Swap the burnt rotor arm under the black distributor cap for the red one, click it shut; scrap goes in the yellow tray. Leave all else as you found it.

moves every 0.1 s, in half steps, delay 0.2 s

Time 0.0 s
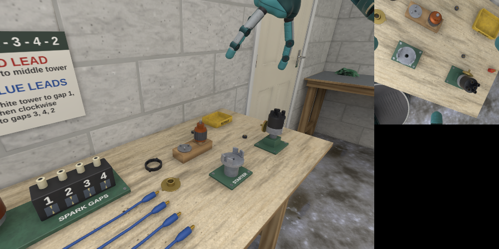C525 R539511381472590533576500565148t500416653i573542653m427542653e597497328

hold
B502500503
B506500510
B513500521
B519501533
R498504504 B526501544
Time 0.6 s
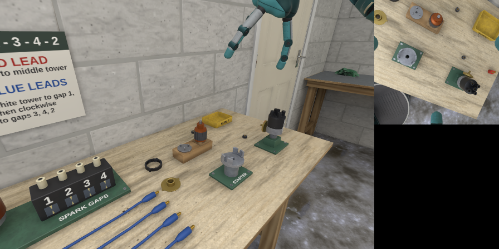C525 R537511380471590532575500566148t500416653i573542653m427542653e597497328

B531502553
R497502502 B537502560
B541502567
R497500499 B544503572
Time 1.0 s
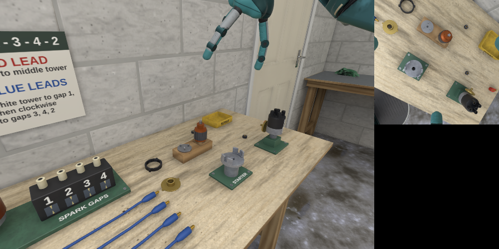C525 R521511378467590528565500576148t500416653i573542653m427542653e588497334

B547503580
B549504583
B550504583
B550504583
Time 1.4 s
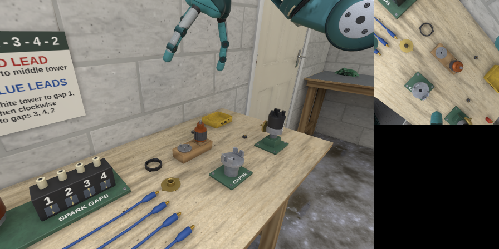C525 R496511371462590521548500588148t500416653i573542653m427542653e571497341

B549504581
B548504579
B546504575
B542503569
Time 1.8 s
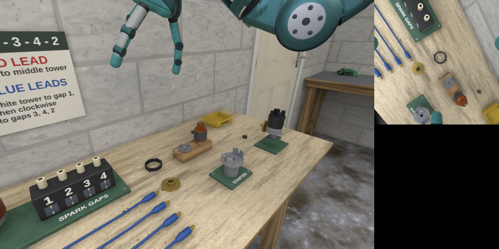C525 R470511356458590511525500597148t500416653i573542653m427542653e550497345

B537503561
B533502554
B528502545
B522501536
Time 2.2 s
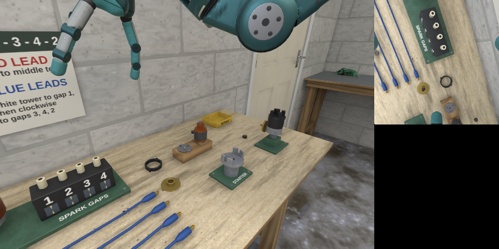C525 R452511339457590502506500600148t500416653i573542653m427542653e532497344

R503498501 B516501526
B509501515
R504498502
hold
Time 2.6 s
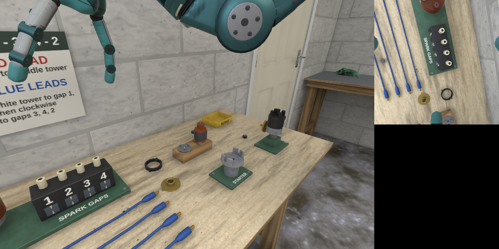C525 R444511331457590498496500600148t500416653i573542653m427542653e522497343

hold
hold
hold
hold
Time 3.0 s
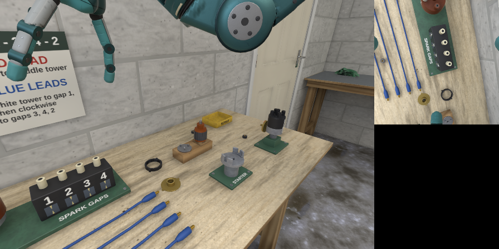C525 R444511330457590498496500600148t500416653i573542653m427542653e522497343

hold
hold
hold
R521504510499502503500t500504500i496498500m504498500 B500500500
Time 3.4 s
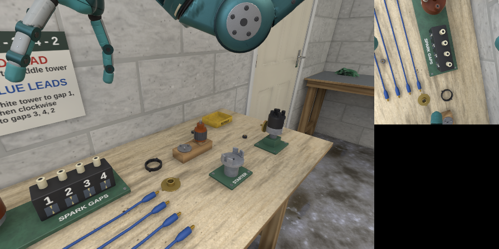C525 R444511330457590498496500600148t500416653i573542653m427542653e522497343

R541512526497506507500t500510500i492495500m508495500
R566520543495510510500t500512500i490494500m510494500
R584522553493514512500t500510500i491495500m509495500
R594524558493518512500t500507500i491495500m509495500
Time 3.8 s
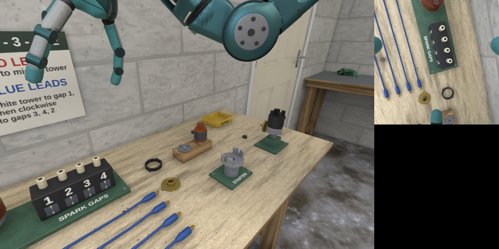C525 R449512333454589498499501600137t500423653i567538653m433538653e525501344

R596526557492520510500t500505500i491495500m509495500
R595526555492522510500t500505500i491495500m509495500
R593526556491526508500t500506500i491495500m509495500
R592526558488530508500t500507500i490494500m510495500
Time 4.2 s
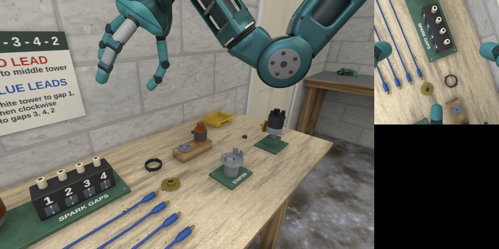C525 R468517345447585500511507599114t500433653i556532653m445532653e544514348

R592528558486534504500t500508500i490494500m510494500
R593528556485538503500t500508500i496498500m504498500
R593526556482542502500t500508500i496498500m504498500
R592524555482546502500t500508500
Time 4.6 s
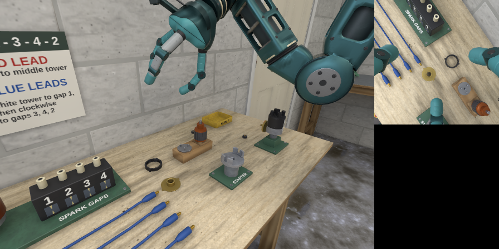C525 R487523357443582505532517593091t500441653i544526653m456526653e566522347

R591526556483550499500t500499500i495497499m505497499
R591526556482552497500t500512499i481489496m519489496
R592526558481552496500t500503500i500500499m500500499
R592526558481552493500t500513498i491495498m509495498
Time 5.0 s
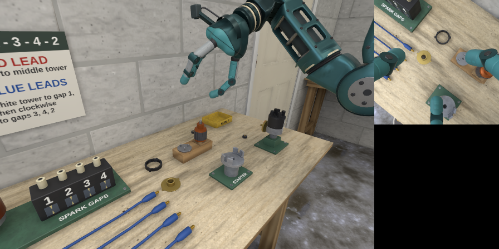C525 R504527368444582511556528578082t500448653i542524653m458524653e583525337

R592526558484552489500t500498500i510506502m491505502
R590526559484552486500t500497500i507504501m493504501
R590526559483552485500
R591526560484548482500
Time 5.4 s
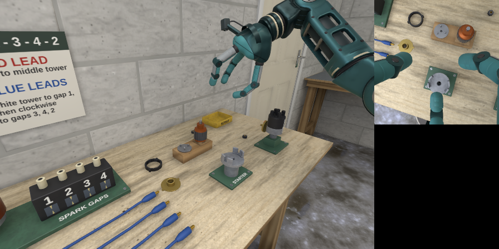C525 R526533381455587520583534544068t500456652i536521652m464521652e589524327

R591526560485544481500
R592526562484540479500
R591526560484536479500
R589528561483532478500
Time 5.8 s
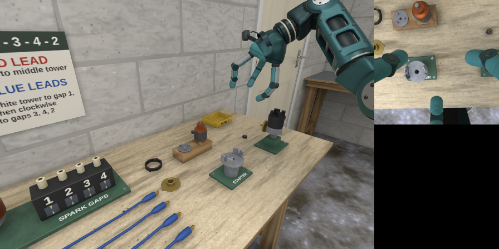C525 R543537391469593522595528514079t500452652i541524652m458524652e586524326

R589532561483528478500
R588536560481524479500
R584542557479520482500
R571548547481516486500
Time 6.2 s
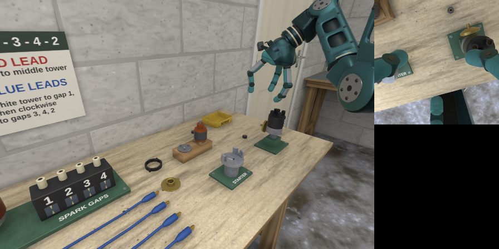C525 R562544403487598515598515489079t500452652i542524652m458524652e584525337

R553552535485512488500
R529544519490508492500
R512532507
R503516501499500498500
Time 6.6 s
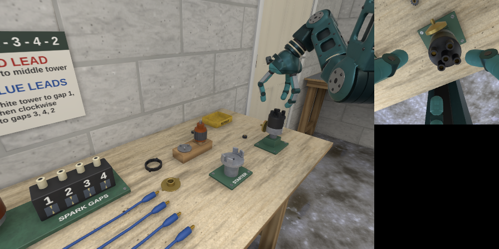C525 R578555414499600501597501475079t500452652i542524652m458524652e586524348

R500506500
hold
hold
hold
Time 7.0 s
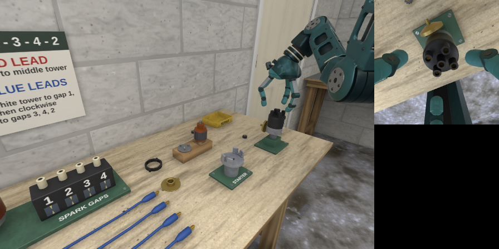C525 R578558414500600500597500474079t500452652i542524652m458524652e586524349

hold
R502522503t500502500i497498500m503498500
R507546507500502500500t500509499i489494499m511494499
R507562507t500505500i496498500m504498500
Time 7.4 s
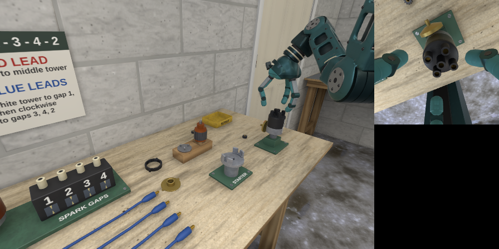C525 R578558414500600500597500474079t500452652i542524652m458524652e586524348

R505564504t500502500i498499500m502499500
R501556502t500512498i486492497m514492497
R500542500t500501500i500500501m500500501
R499522498i502501501m498501501
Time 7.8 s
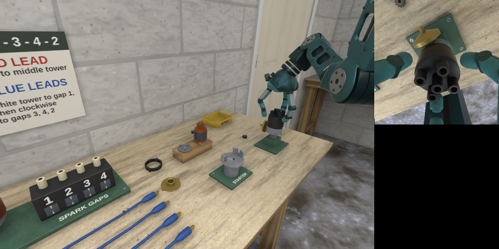C525 R580571415500600500596500474067t500458652i536521652m464521652e586524347

R499510498t500494501i506503501m495503501
Rm497501500
Rt500502500i497498500m503498500
Rt500504500
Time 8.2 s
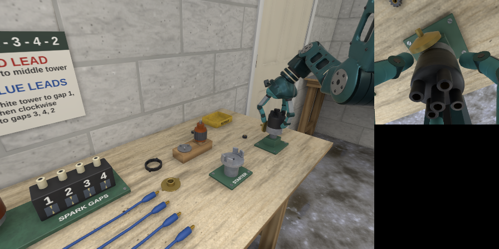C525 R580575415500600500596500474064t500459652i535520652m465520653e586524346

Rt500505500
Rt500504500i496497500m504497500
Rt500504500i496497500m504497500
Rt500504500i499500500m501500500
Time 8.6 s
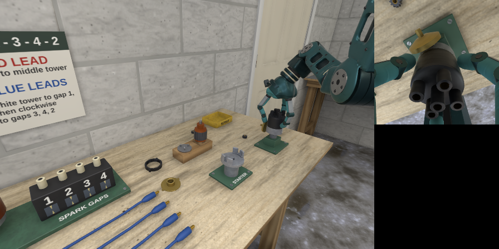C525 R580575415500600500596500474058t500463652i533519653m467519653e586524346

Rt500505499i492496498m508496498
Rt500517494i477487490m523487490
Rt500528488i464479480m536479480
Rt500531486i461477476m539477476
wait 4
R500496500
hold
hold
R500494500
R500492500
R500488500
R500484500
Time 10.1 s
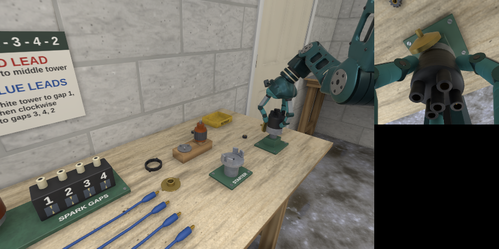C525 R580575415500600500596500474052t500467652i530517652m470517652e586524346

R500480500
R499482498
R500478500
R500474500
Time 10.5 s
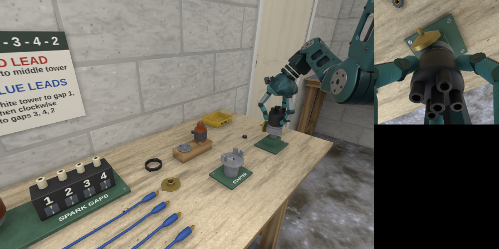C525 R580571415500600500596500473052t500467652i530517652m470517652e586524346

R500466500
R499462498
R499464498
R500472500
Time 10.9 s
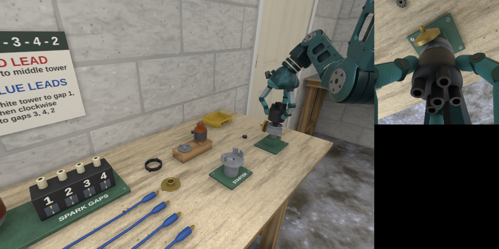C525 R580566415500600500596500473052t500467652i530517652m470518652e586524347

Ri462479477
R500496500
hold
Ri462479477
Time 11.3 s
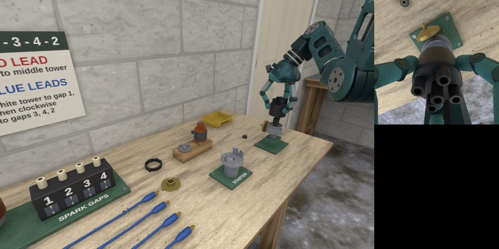C525 R580561415500600500596500474052t500467652i530517652m470518652e586524349

Ri462479477
Ri462480477
Ri462480477
Ri462480477
Ri462480477
R500500500i462480477
Ri462480477
Rt500530486i462480477
R485500503i462480477
R459500507i462480477m540478476
R428500510i461480477m540478476
R403498512i461480477m539478476
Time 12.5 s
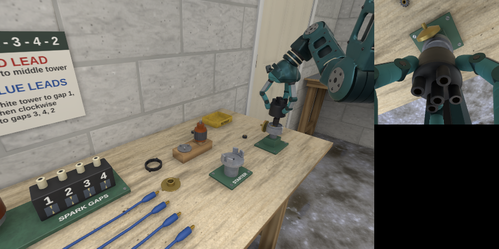C525 R579561415500600500596500473052t500467651i530517652m470518652e586524349

R396504512i461480477m539478476
R405512511i461480477m539478476
R421524510i461480477m540478476
R437536510i461480477m540478476
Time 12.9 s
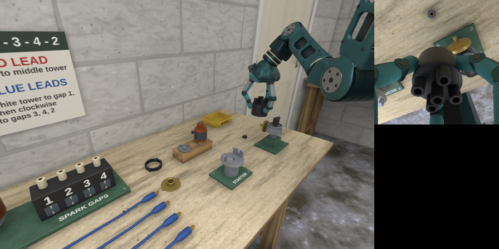C525 R561561418501600500596499474052t500467651i530517652m470518652e583523350

R452556507i461480477m539478476
R464576504i461481477m539478476
R476588503500500500500i461481477m539478476
R488594500i461481477m540478476
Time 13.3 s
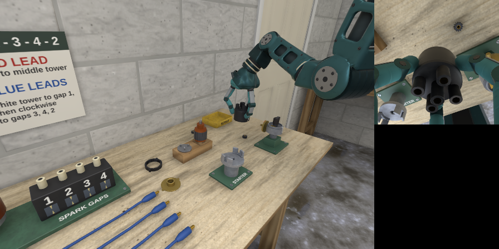C525 R547569420501600500596499474052t500467651i530517652m470518652e580523352

R496582500i461481477m540478476
R500562500i461481477m540478476
R501540502i461481477m539478476
R502528499i461481477m539478476
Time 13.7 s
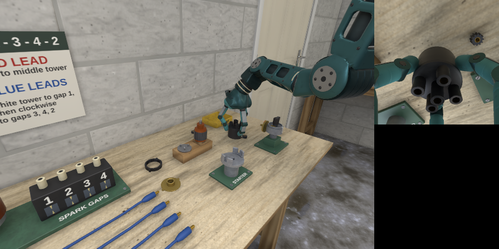C525 R544588420501600499596499473052t500467651i530517652m470518652e579523353

R500516500t500516495i478490492m522488492
Rt500499500i499500500m501500500
R500500500i501500500m499500500
Rt500499500i501501500m499500500
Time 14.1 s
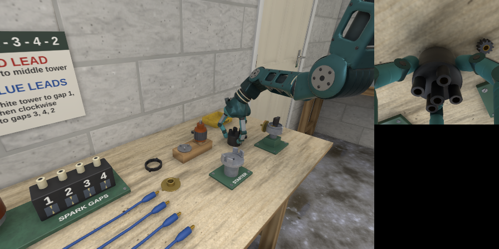C525 R544594420501600499596499474052t500467651i530517652m469518652e579523354

Rt500499500i501501500m499500500
Rt500498500i502501500m499501500
Rt500492500i507504500m494504500
Rt500492500
hold
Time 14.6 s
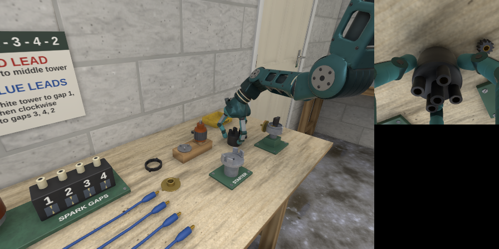C525 R544594420501600500596499474059t500463652i533519652m467519652e579523354

Ri502501500m498501500
Rt500499501
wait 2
R500474500
R500444500500498500500t500503500i498499500m502499500
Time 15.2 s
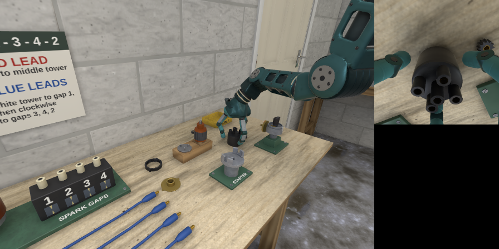C525 R544594420501600500596499474072t500455653i538522652m461522652e579523354

R504416500506490501500t500509500i493496500m507496500
R509402496514478503500t500513500i490494500m510494500
R521404491523464502500t500513500i490494500m510494500
R533416488530454502500t500508500i490494500m511494500
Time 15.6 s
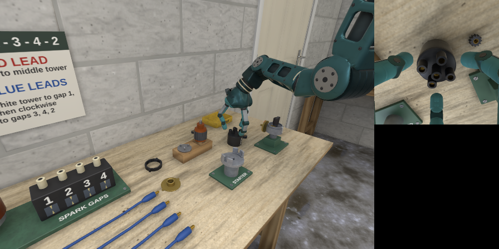C525 R544582420500600503598501478063t500461653i535520652m465520653e580523352

R550434485533448500500t500506500i496498500m504497500
R564450481534448497500i496498500m505497500
R579470478535448492500t500504499i497499499m503498499
R586486475537448491500t500507497i492495497m509495497
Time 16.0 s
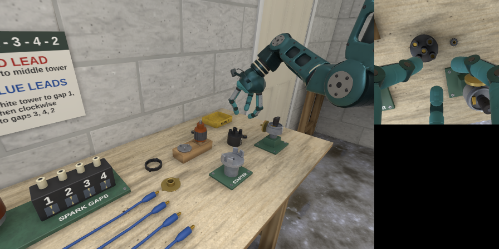C525 R552565418494597523599503511041t500472653i525515652m475514653e583524344

R589498476539450487500t500501500i499500500m501499500
R586504475538452485500t500498501i500500501m499501501
R578508476534458483500
R562514482530466483500
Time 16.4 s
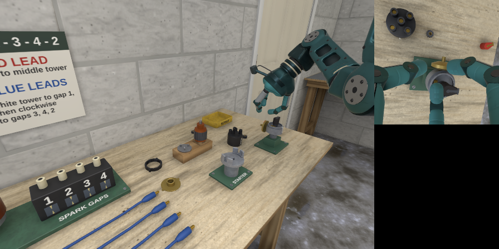C525 R569562414489588546589489544031t500477652i521512651m480512651e584525333

R541526493522478486500
R518536503513486491500
R502540511
R498536516
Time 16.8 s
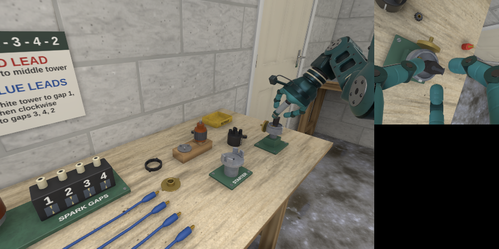C525 R580565411485580558577472558035t500474653i522513652m478513652e581524326

R496530517
R497524514t500503500i498499500m502499500
R498516508t500505500i496498500m504497500
Rt500505500
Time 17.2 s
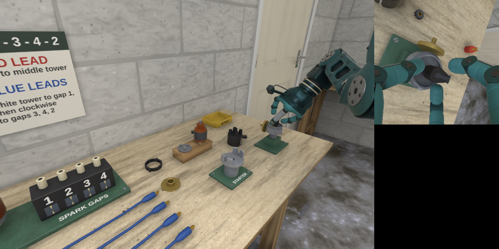C525 R580573414485579560575469559035t500474653i522513652m478513653e582524327

Rt500505500i496498500m505497500
Rt500505500i496498500m505497500
Rt500505500i496498500m505497500
Rt500500499i496498500m500500499
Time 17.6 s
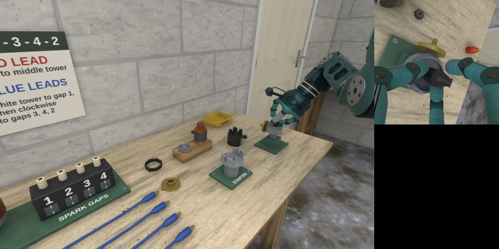C525 R580574415485579560575469559024t500480653i518511652m482510653e582524328

Rt500500499i496498500m500500499
Rt500505498i497498498m506496497
Rt500511496i492495495m513492494
Rt500515494i487493492m519489491
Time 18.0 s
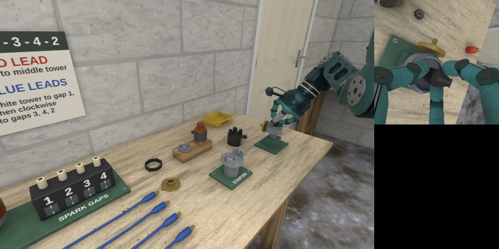C525 R580574415485579560575469559022t500481653i515509653m482510653e582524328

Rt500515493i486492492m519489490
hold
Rt500514494i488493493m518489490
Rm518489490
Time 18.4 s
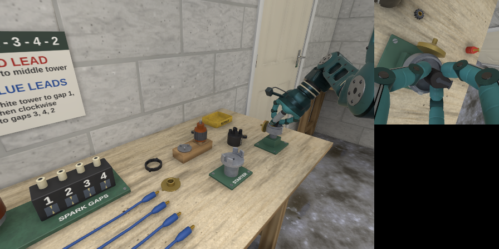C525 R580574415485579560575470559017t500483652i513507651m484509653e582524328

Rt500510496i493496496m513491494
Rm513491493
R500496500m513491493
R500486500m514490493
R497472502m514490493
R487458513504504502500t500512494i491495495m515489491
R475452531507508507500t500513494i491495495m517488490
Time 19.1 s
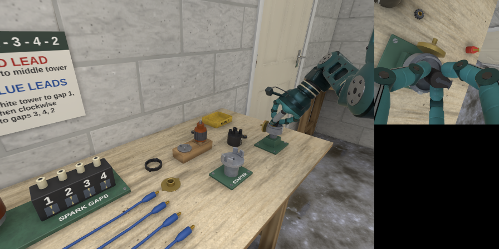C525 R580573415485579559575470559018t500483653i513508651m483510653e582524328

R455460555510516515500t500514493i490495495m518487489
R436472574509524525500m518487489
R428484584505534537500m518487489
R426490585499542546500t499514493m517487489
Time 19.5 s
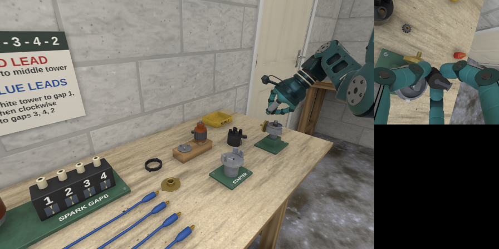C525 R575564421485576564580471553016t500483653i512507650m484509653e583524330

R428496587492550555500t499514493m517487489
R426498588484556560500t499514493m517486489
R428502587475560561500i491495496m517486490
R429504586469562556500m517486490
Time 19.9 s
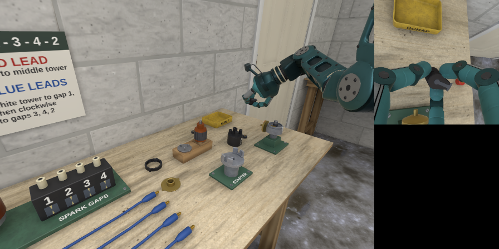C525 R559562439482571568596498527016t500483652i511507650m484509653e584525339

R429512586462562548500t499514493m517486489
R429520586459558540500t499514493i491496495m517486489
R435534580459550529500t499514493m517486489
R444550569460540516500t499514493m517485489
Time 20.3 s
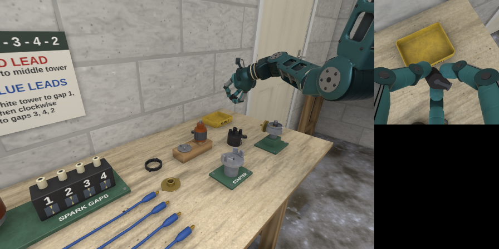C525 R545563456481578559591536481016t500483652i512507650m484510653e582523354

R459564550461530506500t499514493i492496496m517485489
R474568533465522501500t499514493i492496496m517485489
R488558518475514497500t499514493i492496496m517485489
R495542508484508498500t499514493i492497497m517485489
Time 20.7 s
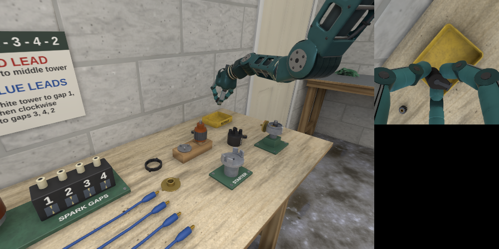C525 R534571469484589543576539448016t500483652i511507650m484509653e573514375

R500522500t499514493i493497497m517485489
R502508499t499514493i493497497m517485489
Rt499514493i492497496m517485489
Rt499514493i492497496m517485489
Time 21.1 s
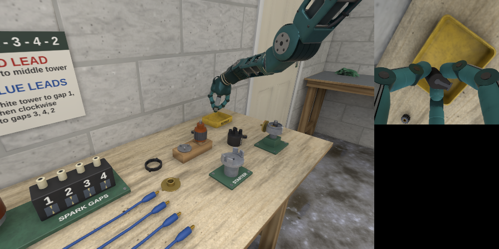C525 R531582472488595529571528436016t500483652i512507651m484509653e569507386

Rt499514493i493497497m517484489
R500510500t499514493i493497497m517484489e500510500
R500528500t499514493i493497497m517484489e500528500
R500542500t499514493i493497497m517484489e500542500
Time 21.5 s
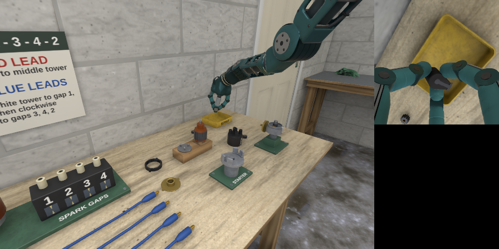C525 R531582472488595529571529436016t500483652i512507651m484509653e569507386

R500544500t499514493i493497497m517484489e500546500
R500536500t499514493i493497497m516484489e500540500
R500522500t499515493i493497497m516484489e500524500
Rt499515493i493497497m516484489
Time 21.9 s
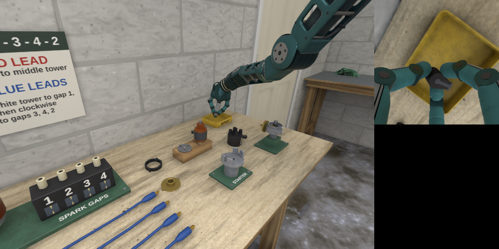C525 R531590472488595529571528436016t500483652i512507651m484509653e569514386

Rt499514493i493497497m516484489
Rt499514493i493497497m516484489
Rt499514493i493497497m516484489
Rt499514493i493498497m516484489
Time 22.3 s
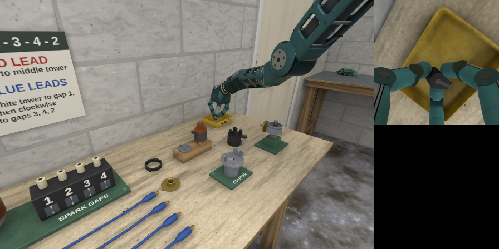C525 R531592472488595529571529436016t500483652i512507651m484509653e569517386

R506508501499502498500t499514493i493498497m516484489
R511518502t499513494i494498497m516487490
R511518502500502500500t499506497i497499499m507493496
R507510500500502500500t500499500i501500500m499500500
Rt500499500
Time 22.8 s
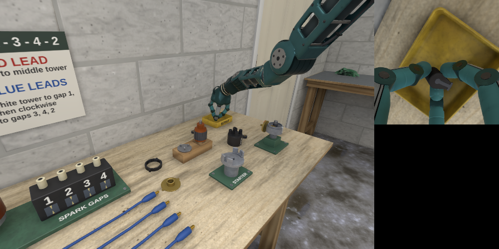C525 R532594472489595529571528435017t500483652i512507651m484509653e569516387

Rt500499500i502501500m499501500
Rt500498500i502501500m499501500
Rt500496500i504502500m497502500
Rt500493499i506504500m495503499
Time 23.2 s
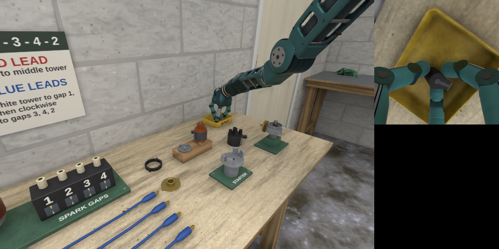C525 R533595472489595529570528434021t500481653i514508651m482511653e569515388

Rt500495500i506504501m497502499
hold
hold
hold
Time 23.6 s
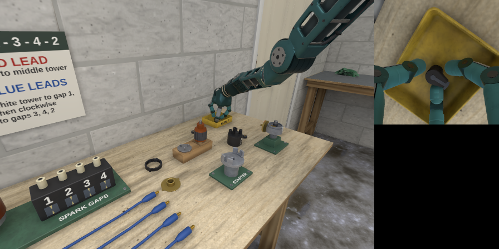C525 R533595472489595529570528434030t500476652i518510651m478512653e569515388

R498476501t500497500i504502500m498501500
R503456501503500501500
R520452494518500505500
R541464486533500510500
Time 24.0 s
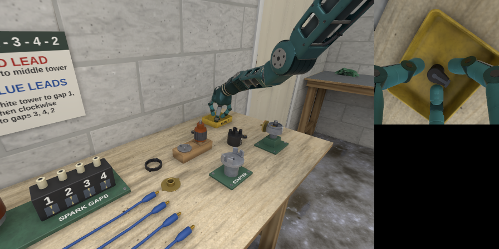C525 R533592473489595529570528435037t500473653i523513652m477513652e569516387

R554478480539500513500
R560486483540500510500
R564494485538500507500
R568496484534500502500
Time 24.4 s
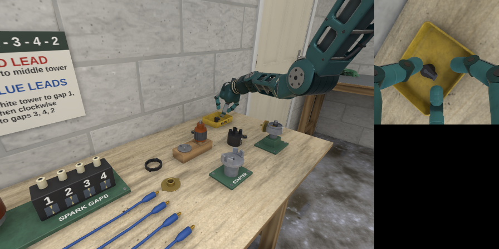C525 R541585470483586548568546443040t500471653i525514652m476514652e576526372

R584498482526502495500
R597498478514502489500
R597498478494502483500
R588498481474500481500
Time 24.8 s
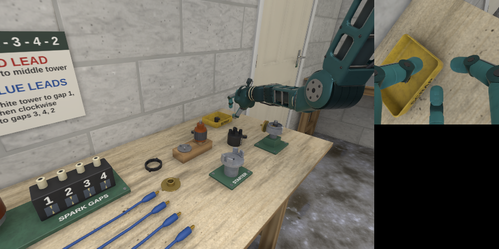C525 R556584467483574565568557453040t500471653i525514652m476514652e582531360

R582502487450500482500
R584506491433500481500
R583510492425502484500
R571512492429502489500
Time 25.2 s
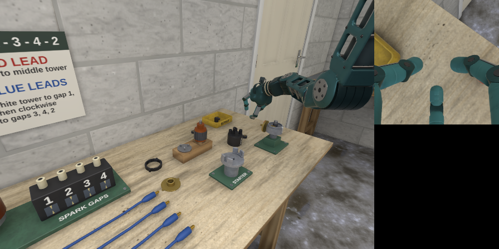C525 R575584463493588547574536444040t500471653i525514652m476514652e586531359

R548514493445502495500
R528514496465500497500
R512510497483498499500
R503502498494500499500
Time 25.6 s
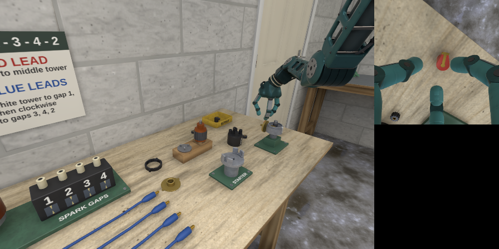C525 R588588460499600504575503434040t500471653i525514652m476514652e591522380

R499500498
hold
R500504500
R500516500
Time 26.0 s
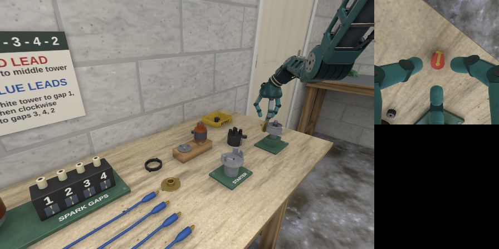C525 R589588460500600500575500434040t500471653i525514652m476514652e592519384

R500530500
R501536502
R501532502
R501524502
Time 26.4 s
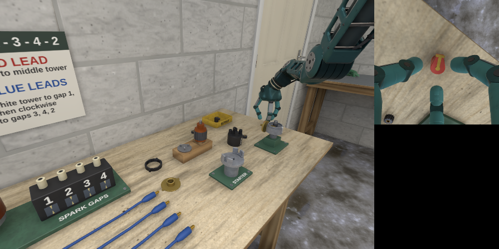C525 R589592460500600500575500434040t500471653i525514652m476514652e592519385

R500520500
hold
hold
hold
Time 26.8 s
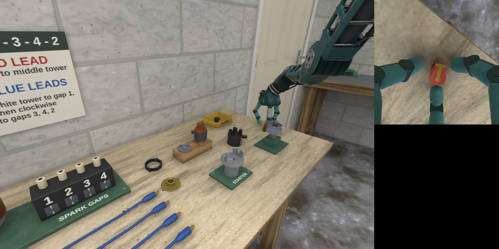C525 R589598460500600500575500434040t500471653i525514652m476514652e593517387

Rt500506500i496498500m504498500
hold
Rt500506500i496498500m504498500
Rt500506500i496498500m504497500
Rt500506500i496498500m504498500
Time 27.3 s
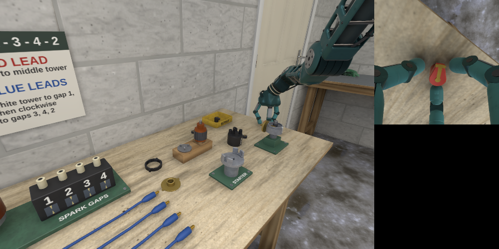C525 R589598460500600500575500434036t500474653i523513652m477513652e593517387

Rt500506500i496498500m504497500
Rt500506500i496498500m504497500
Rt500506500i496498500m504497500
Rt500502499i499499499m501499499
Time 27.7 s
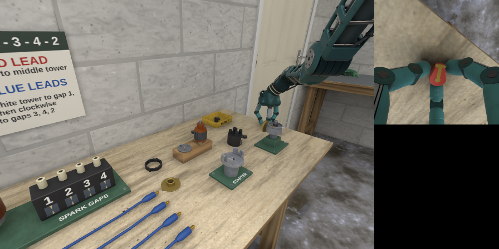C525 R589598460500600500575500434022t500483653i518510652m482510653e593517387

Rt500507496i491495495m509495495
Rt500512493i484491491m516491491
Rt500516491i480488488m520488488
Ri481489489
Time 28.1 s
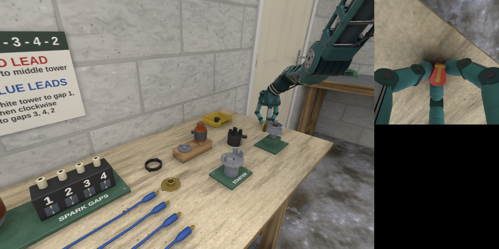C525 R589598460500600500575500434018t500485653i517510652m484509652e593517387

Ri482490490
hold
hold
R499472498
R498442497500504500500
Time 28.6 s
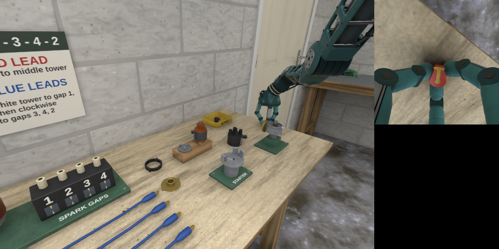C525 R589598460500600500575500434015t500487652i515509651m485508652e593517387

R498414489499514503500
R496402479499522503500
R494404468499526503500
R490418459497526502500
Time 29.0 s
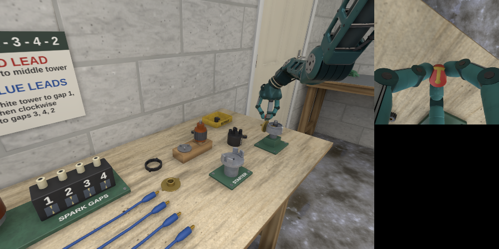C525 R589588459500600500573500431015t500487652i515509651m485508652e592521382

R488434448497524502500
R486448438497524502500
R484466423498524504500
R480482413498524504500
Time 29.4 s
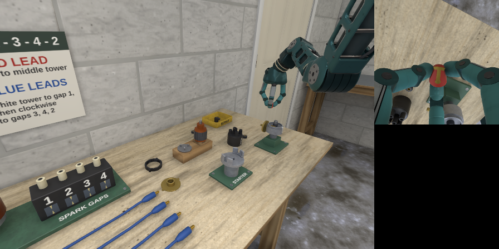C525 R588571453498600500561501420015t500487652i515509651m485508652e590526373

R479494401497526502500
R478502395497528502500
R479508404497526502500
R484512423497522502500
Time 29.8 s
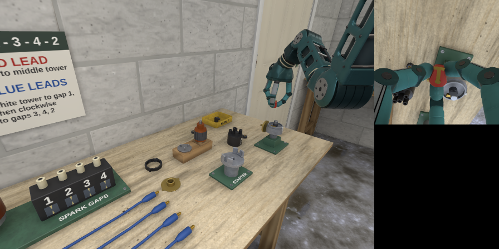C525 R584565437496600500546502411015t500487652i515509651m485508652e587532357

R489516450497514502500
R494516473498508501500
R498510489
hold
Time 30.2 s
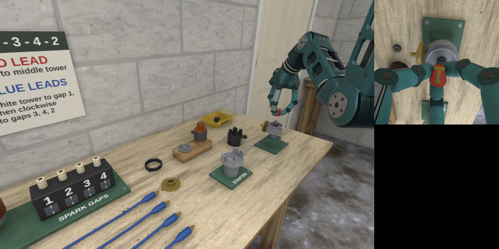C525 R580567417494600499529501404015t500487652i515509651m485508652e585535340

hold
hold
R501506502503500505500
R501510502505500508500
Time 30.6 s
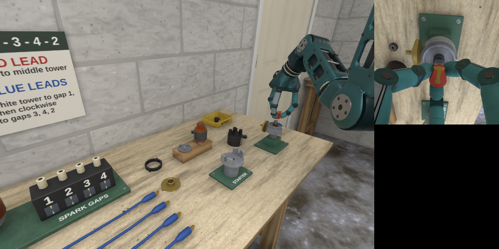C525 R580569416493600498528500404015t500487652i515509651m485508652e585535338

R502514499504500507500
R500514500
R500516500
R500516500
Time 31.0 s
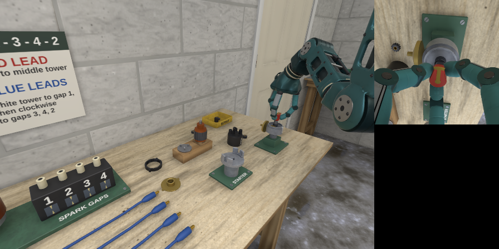C525 R580571416489599501527504404015t500487652i515509651m485508652e584535336

R500518500
R500518500
R500512500
hold
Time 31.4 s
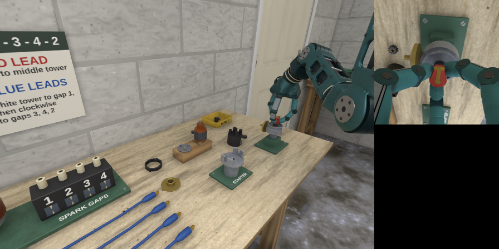C525 R580574416489599501527504404015t500487652i515509651m485508652e584535335

hold
R500502500500500500500t500507497i491495496m510494495
R500500500t500499500i499500500m501500500
Ri501500500m499500500
R498498501t500499500i501501500m499501500
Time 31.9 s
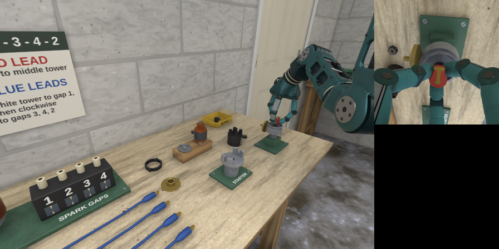C525 R580574416489599501527504404015t500487652i515509651m485508652e584535335

R498490501t500499500i501501500m499501500
R498480501500498500500t500498500i502501500m498501500
R496464500500494500500t500489500i508505500m493504500
R487452501502486499500t500484500i513508500m488507500
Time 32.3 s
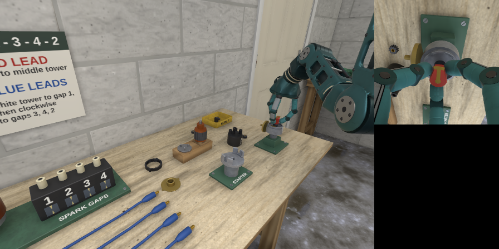C525 R580574416489599501527504404020t500484652i517510652m483510652e584535335

R464452504502474496500t500481500i516509500m485509500
R442462506501462494500t500481500i517510500m483510500
R418474510503450493500t500483500i515508500m485509500
R402488511503444493500i509505500
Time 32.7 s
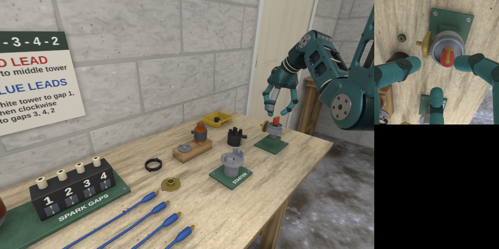C525 R575564416491600501540505409053t500466652i531518652m471517652e585535338

R399502510501444494500i503502500m495503500
R411514510502448496500
R428530506501454497500
R441544505501456497500
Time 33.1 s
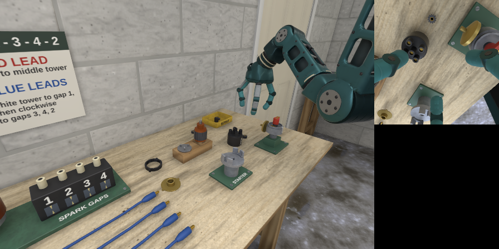C525 R556562419496600500572503431079t500452652i542524652m459524652e583534346

R458558505501458497500
R473564503501460497500
R487554501501470497500
R494540502500480500500
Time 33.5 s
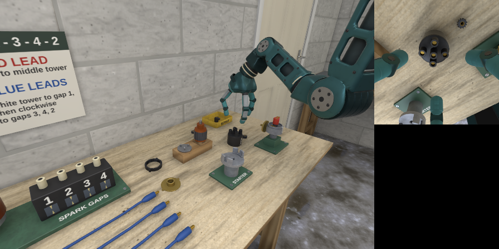C525 R545571419499600500588501453079t500452652i542524652m458524652e580533351

R498522501
R500508500500498500500
hold
hold
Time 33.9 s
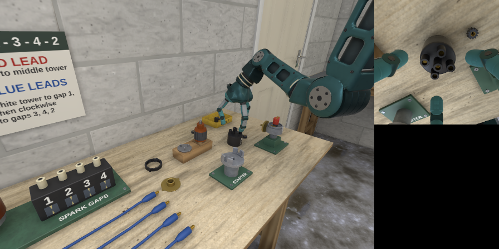C525 R543580420500600500595500468079t500452652i542524652m458524652e579533352

R502520499
R503542501t500503500i498499500m502499500
R503558501t500505500i496498500m504498500
R500558500
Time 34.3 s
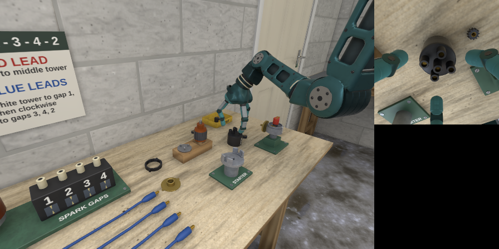C525 R544582420500600500595500468079t500452652i542524652m458524652e579533352

R500550500t500501500i499499500m501499500
R498538501t500508499i489494499m511494498
R498520501t500501500i498499500m502499500
Rt500507499i492495499m508495499
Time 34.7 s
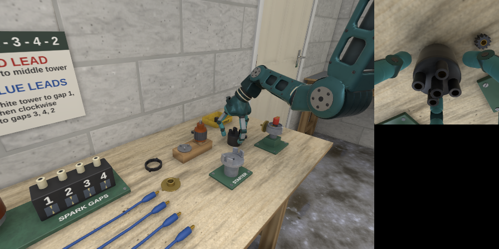C525 R544592420500600499595500468072t500457652i539522652m462522652e580533351

Rt500497501i503502501m497502501
Rt500501501i499499501m501499501
Rt500504501i501501501m499500501
Rt500505500
Rt500506500
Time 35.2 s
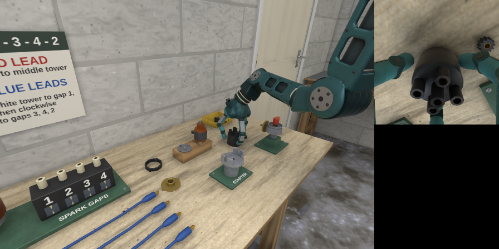C525 R544595420500600500595500468062t500460653i534520653m466519653e580533351

Rt500506500
hold
Rt500505498i493496498m508496498
Rt500516493i476486491m524486491
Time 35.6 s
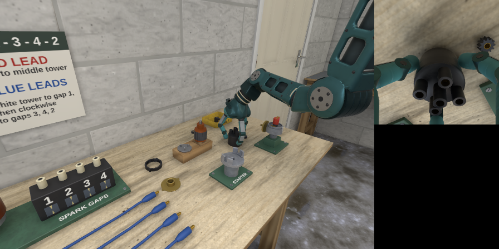C525 R544595420500600500595500468057t500467653i534520653m466519653e580533351

Rt500527487i463479481m536479481
Rt500530485i460477477m540477476
hold
Rm539478477
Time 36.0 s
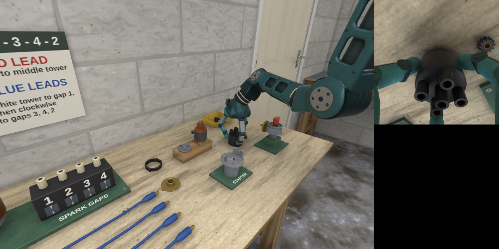C525 R544595420500600500595500468052t500471651i532518652m469518652e580533351

hold
Ri461478477
hold
R500496500
R500474500
R502446499
R503416501
R507400500
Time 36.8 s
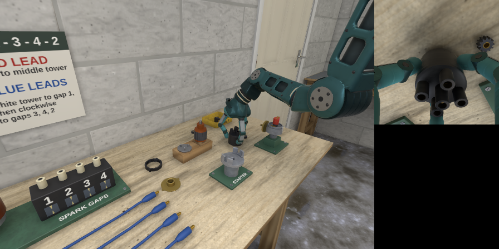C525 R544593420500600500595500468051t500471651i532518652m469518652e580533351

R516400499
R529414498
R549432495
R564448492
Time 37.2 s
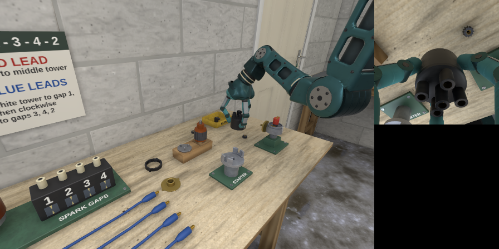C525 R545574420500600500595500468051t500471651i532518652m469518652e580533352

R579468490499500498500
R588484489
R592496488t500528487i460478477m540479477
R591500489498500497500i460479477m540479477
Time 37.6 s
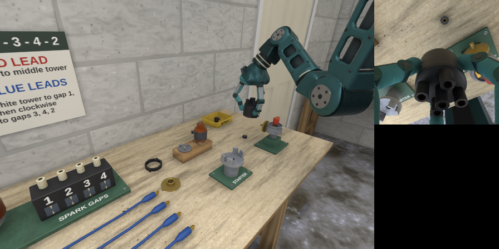C525 R558563418500600500595500468051t500471651i532518652m469518652e582533353

R571502492i460479477m540479477
R549502495i460479477m540479477
R524502497i460479477m540479477
Ri460479477m540479477
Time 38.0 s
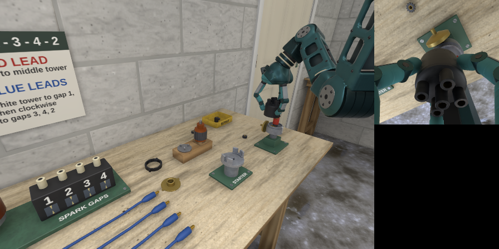C525 R575563416501600500595499468051t500471651i532518652m469518652e586533351

R500500500i460479477m540479477
Ri460479477m540479477
R500502500i460479477m540479477
R500508500500502500500i460479477m540479476
R500516500i460479477m540479476
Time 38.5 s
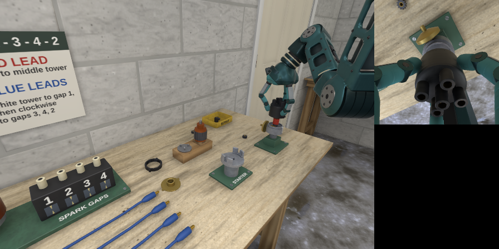C525 R579563416501600499595498468051t500471651i532518652m469518652e586533351

R500526500i460479477m540479476
R499534498i460479477m540479477
R499532498i460479477m540479477
R500526500i460479477m540479477
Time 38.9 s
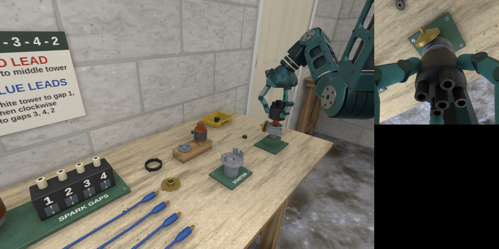C525 R579565416501600499594498467051t500471651i532518652m469518652e586533350

R500518500i460479477m540479477
R500514500i460479477m540479477
R500512500i460479477m540480477
R500514500i460479477m540480477
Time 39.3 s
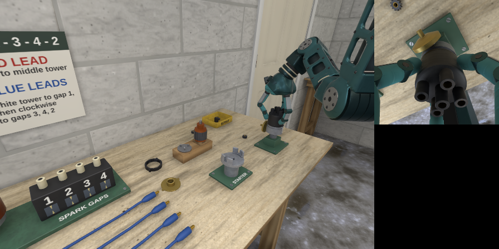C525 R579572416501600499594498467051t500471651i532518652m469518652e586534348

R500518500i460479477m540480476
R500524500i460480477m540480476
R500528500i460480477m540480477
R500532500t500529486i462478478m538478478
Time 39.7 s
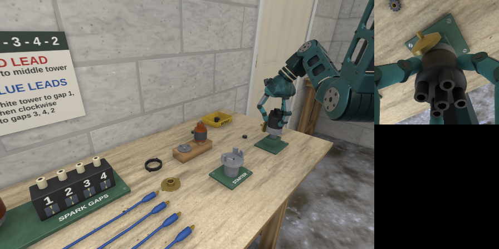C525 R579574416501600500594499467051t500471651i532518652m469518652e586534347

R500532500
R500530500
R500520500
R500510500
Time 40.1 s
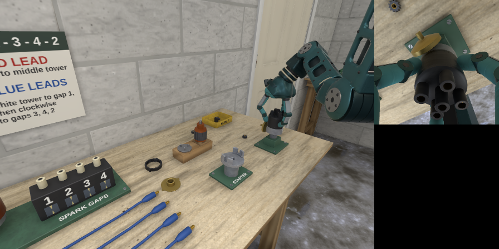C525 R579574416501600501594499467051t500471651i532518651m469518651e586534347

R500502500
R500494500
hold
hold
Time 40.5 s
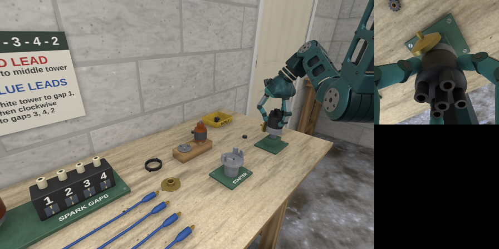C525 R579574416501600499594498467051t500471651i532518651m469518651e586534347

R500498500t500522490i470483486m530482486
R500500500t500508497i489494497m511494497
Rt500499500i500500501m500500501
R500498500t500499500i501500500m499500500
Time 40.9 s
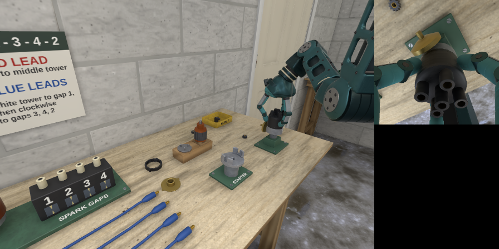C525 R579574416501600499594499467052t500470651i532519652m468518652e586534347

R500490500t500499500i501501500m499501500
R500480500t500499499i501501499m499501499
R500460500t500493500i504502500m496503500
R500442500503500501500t500484501i509505500m489506500
R500420500513500501500t500480501i514508500m486508500
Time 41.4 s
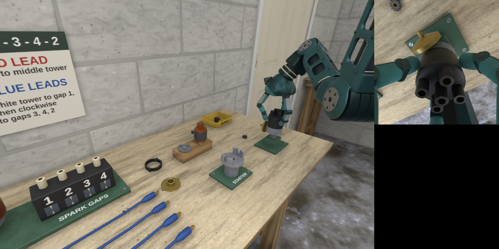C525 R579572416501600499594498467058t500468651i534520652m466520652e586534348

R501408497525500503500t500480501i516509500m484509500
R500406496543500503500t500483500i515509500m486508500
R500412496553500504500t500489500i509505500m492505500
R499422506555500505500i503502500m497502500
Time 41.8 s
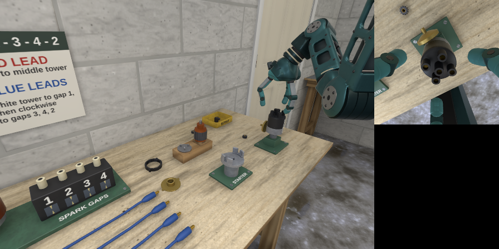C525 R579556416500600509594503467091t500447652i547527652m453527652e586534349

R499438520551500505500
R498458537547500506500
R498476549543500503500
R497488547535500503500
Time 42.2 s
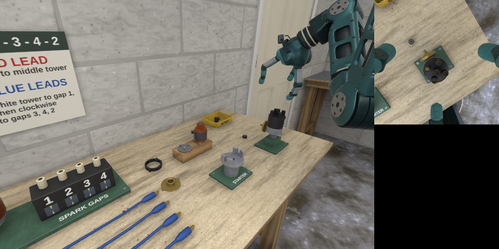C525 R578540418497590544594518471110t500437652i555532652m445532652e585535339

R497496533525500503500
R498498516514500500500
R500500504
hold
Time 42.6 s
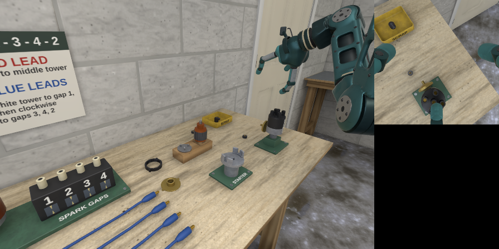C525 R578536428495576565593527476110t500437652i555532652m445532652e584535333

hold
hold
hold
hold
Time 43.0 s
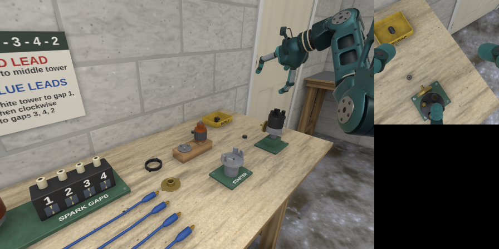C525 R578536428495574567594527477110t500437652i555532652m445532652e583535332

hold
hold
hold
hold
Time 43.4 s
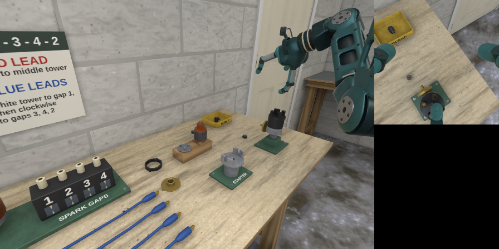C525 R578536428495574567594527477110t500437652i555532652m445532652e583535332

hold
hold
hold
hold
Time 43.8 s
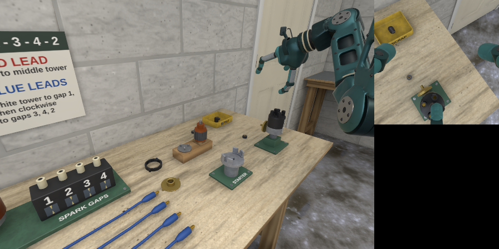C525 R578536428495574567594527477110t500437652i555532652m445532652e583535332

done
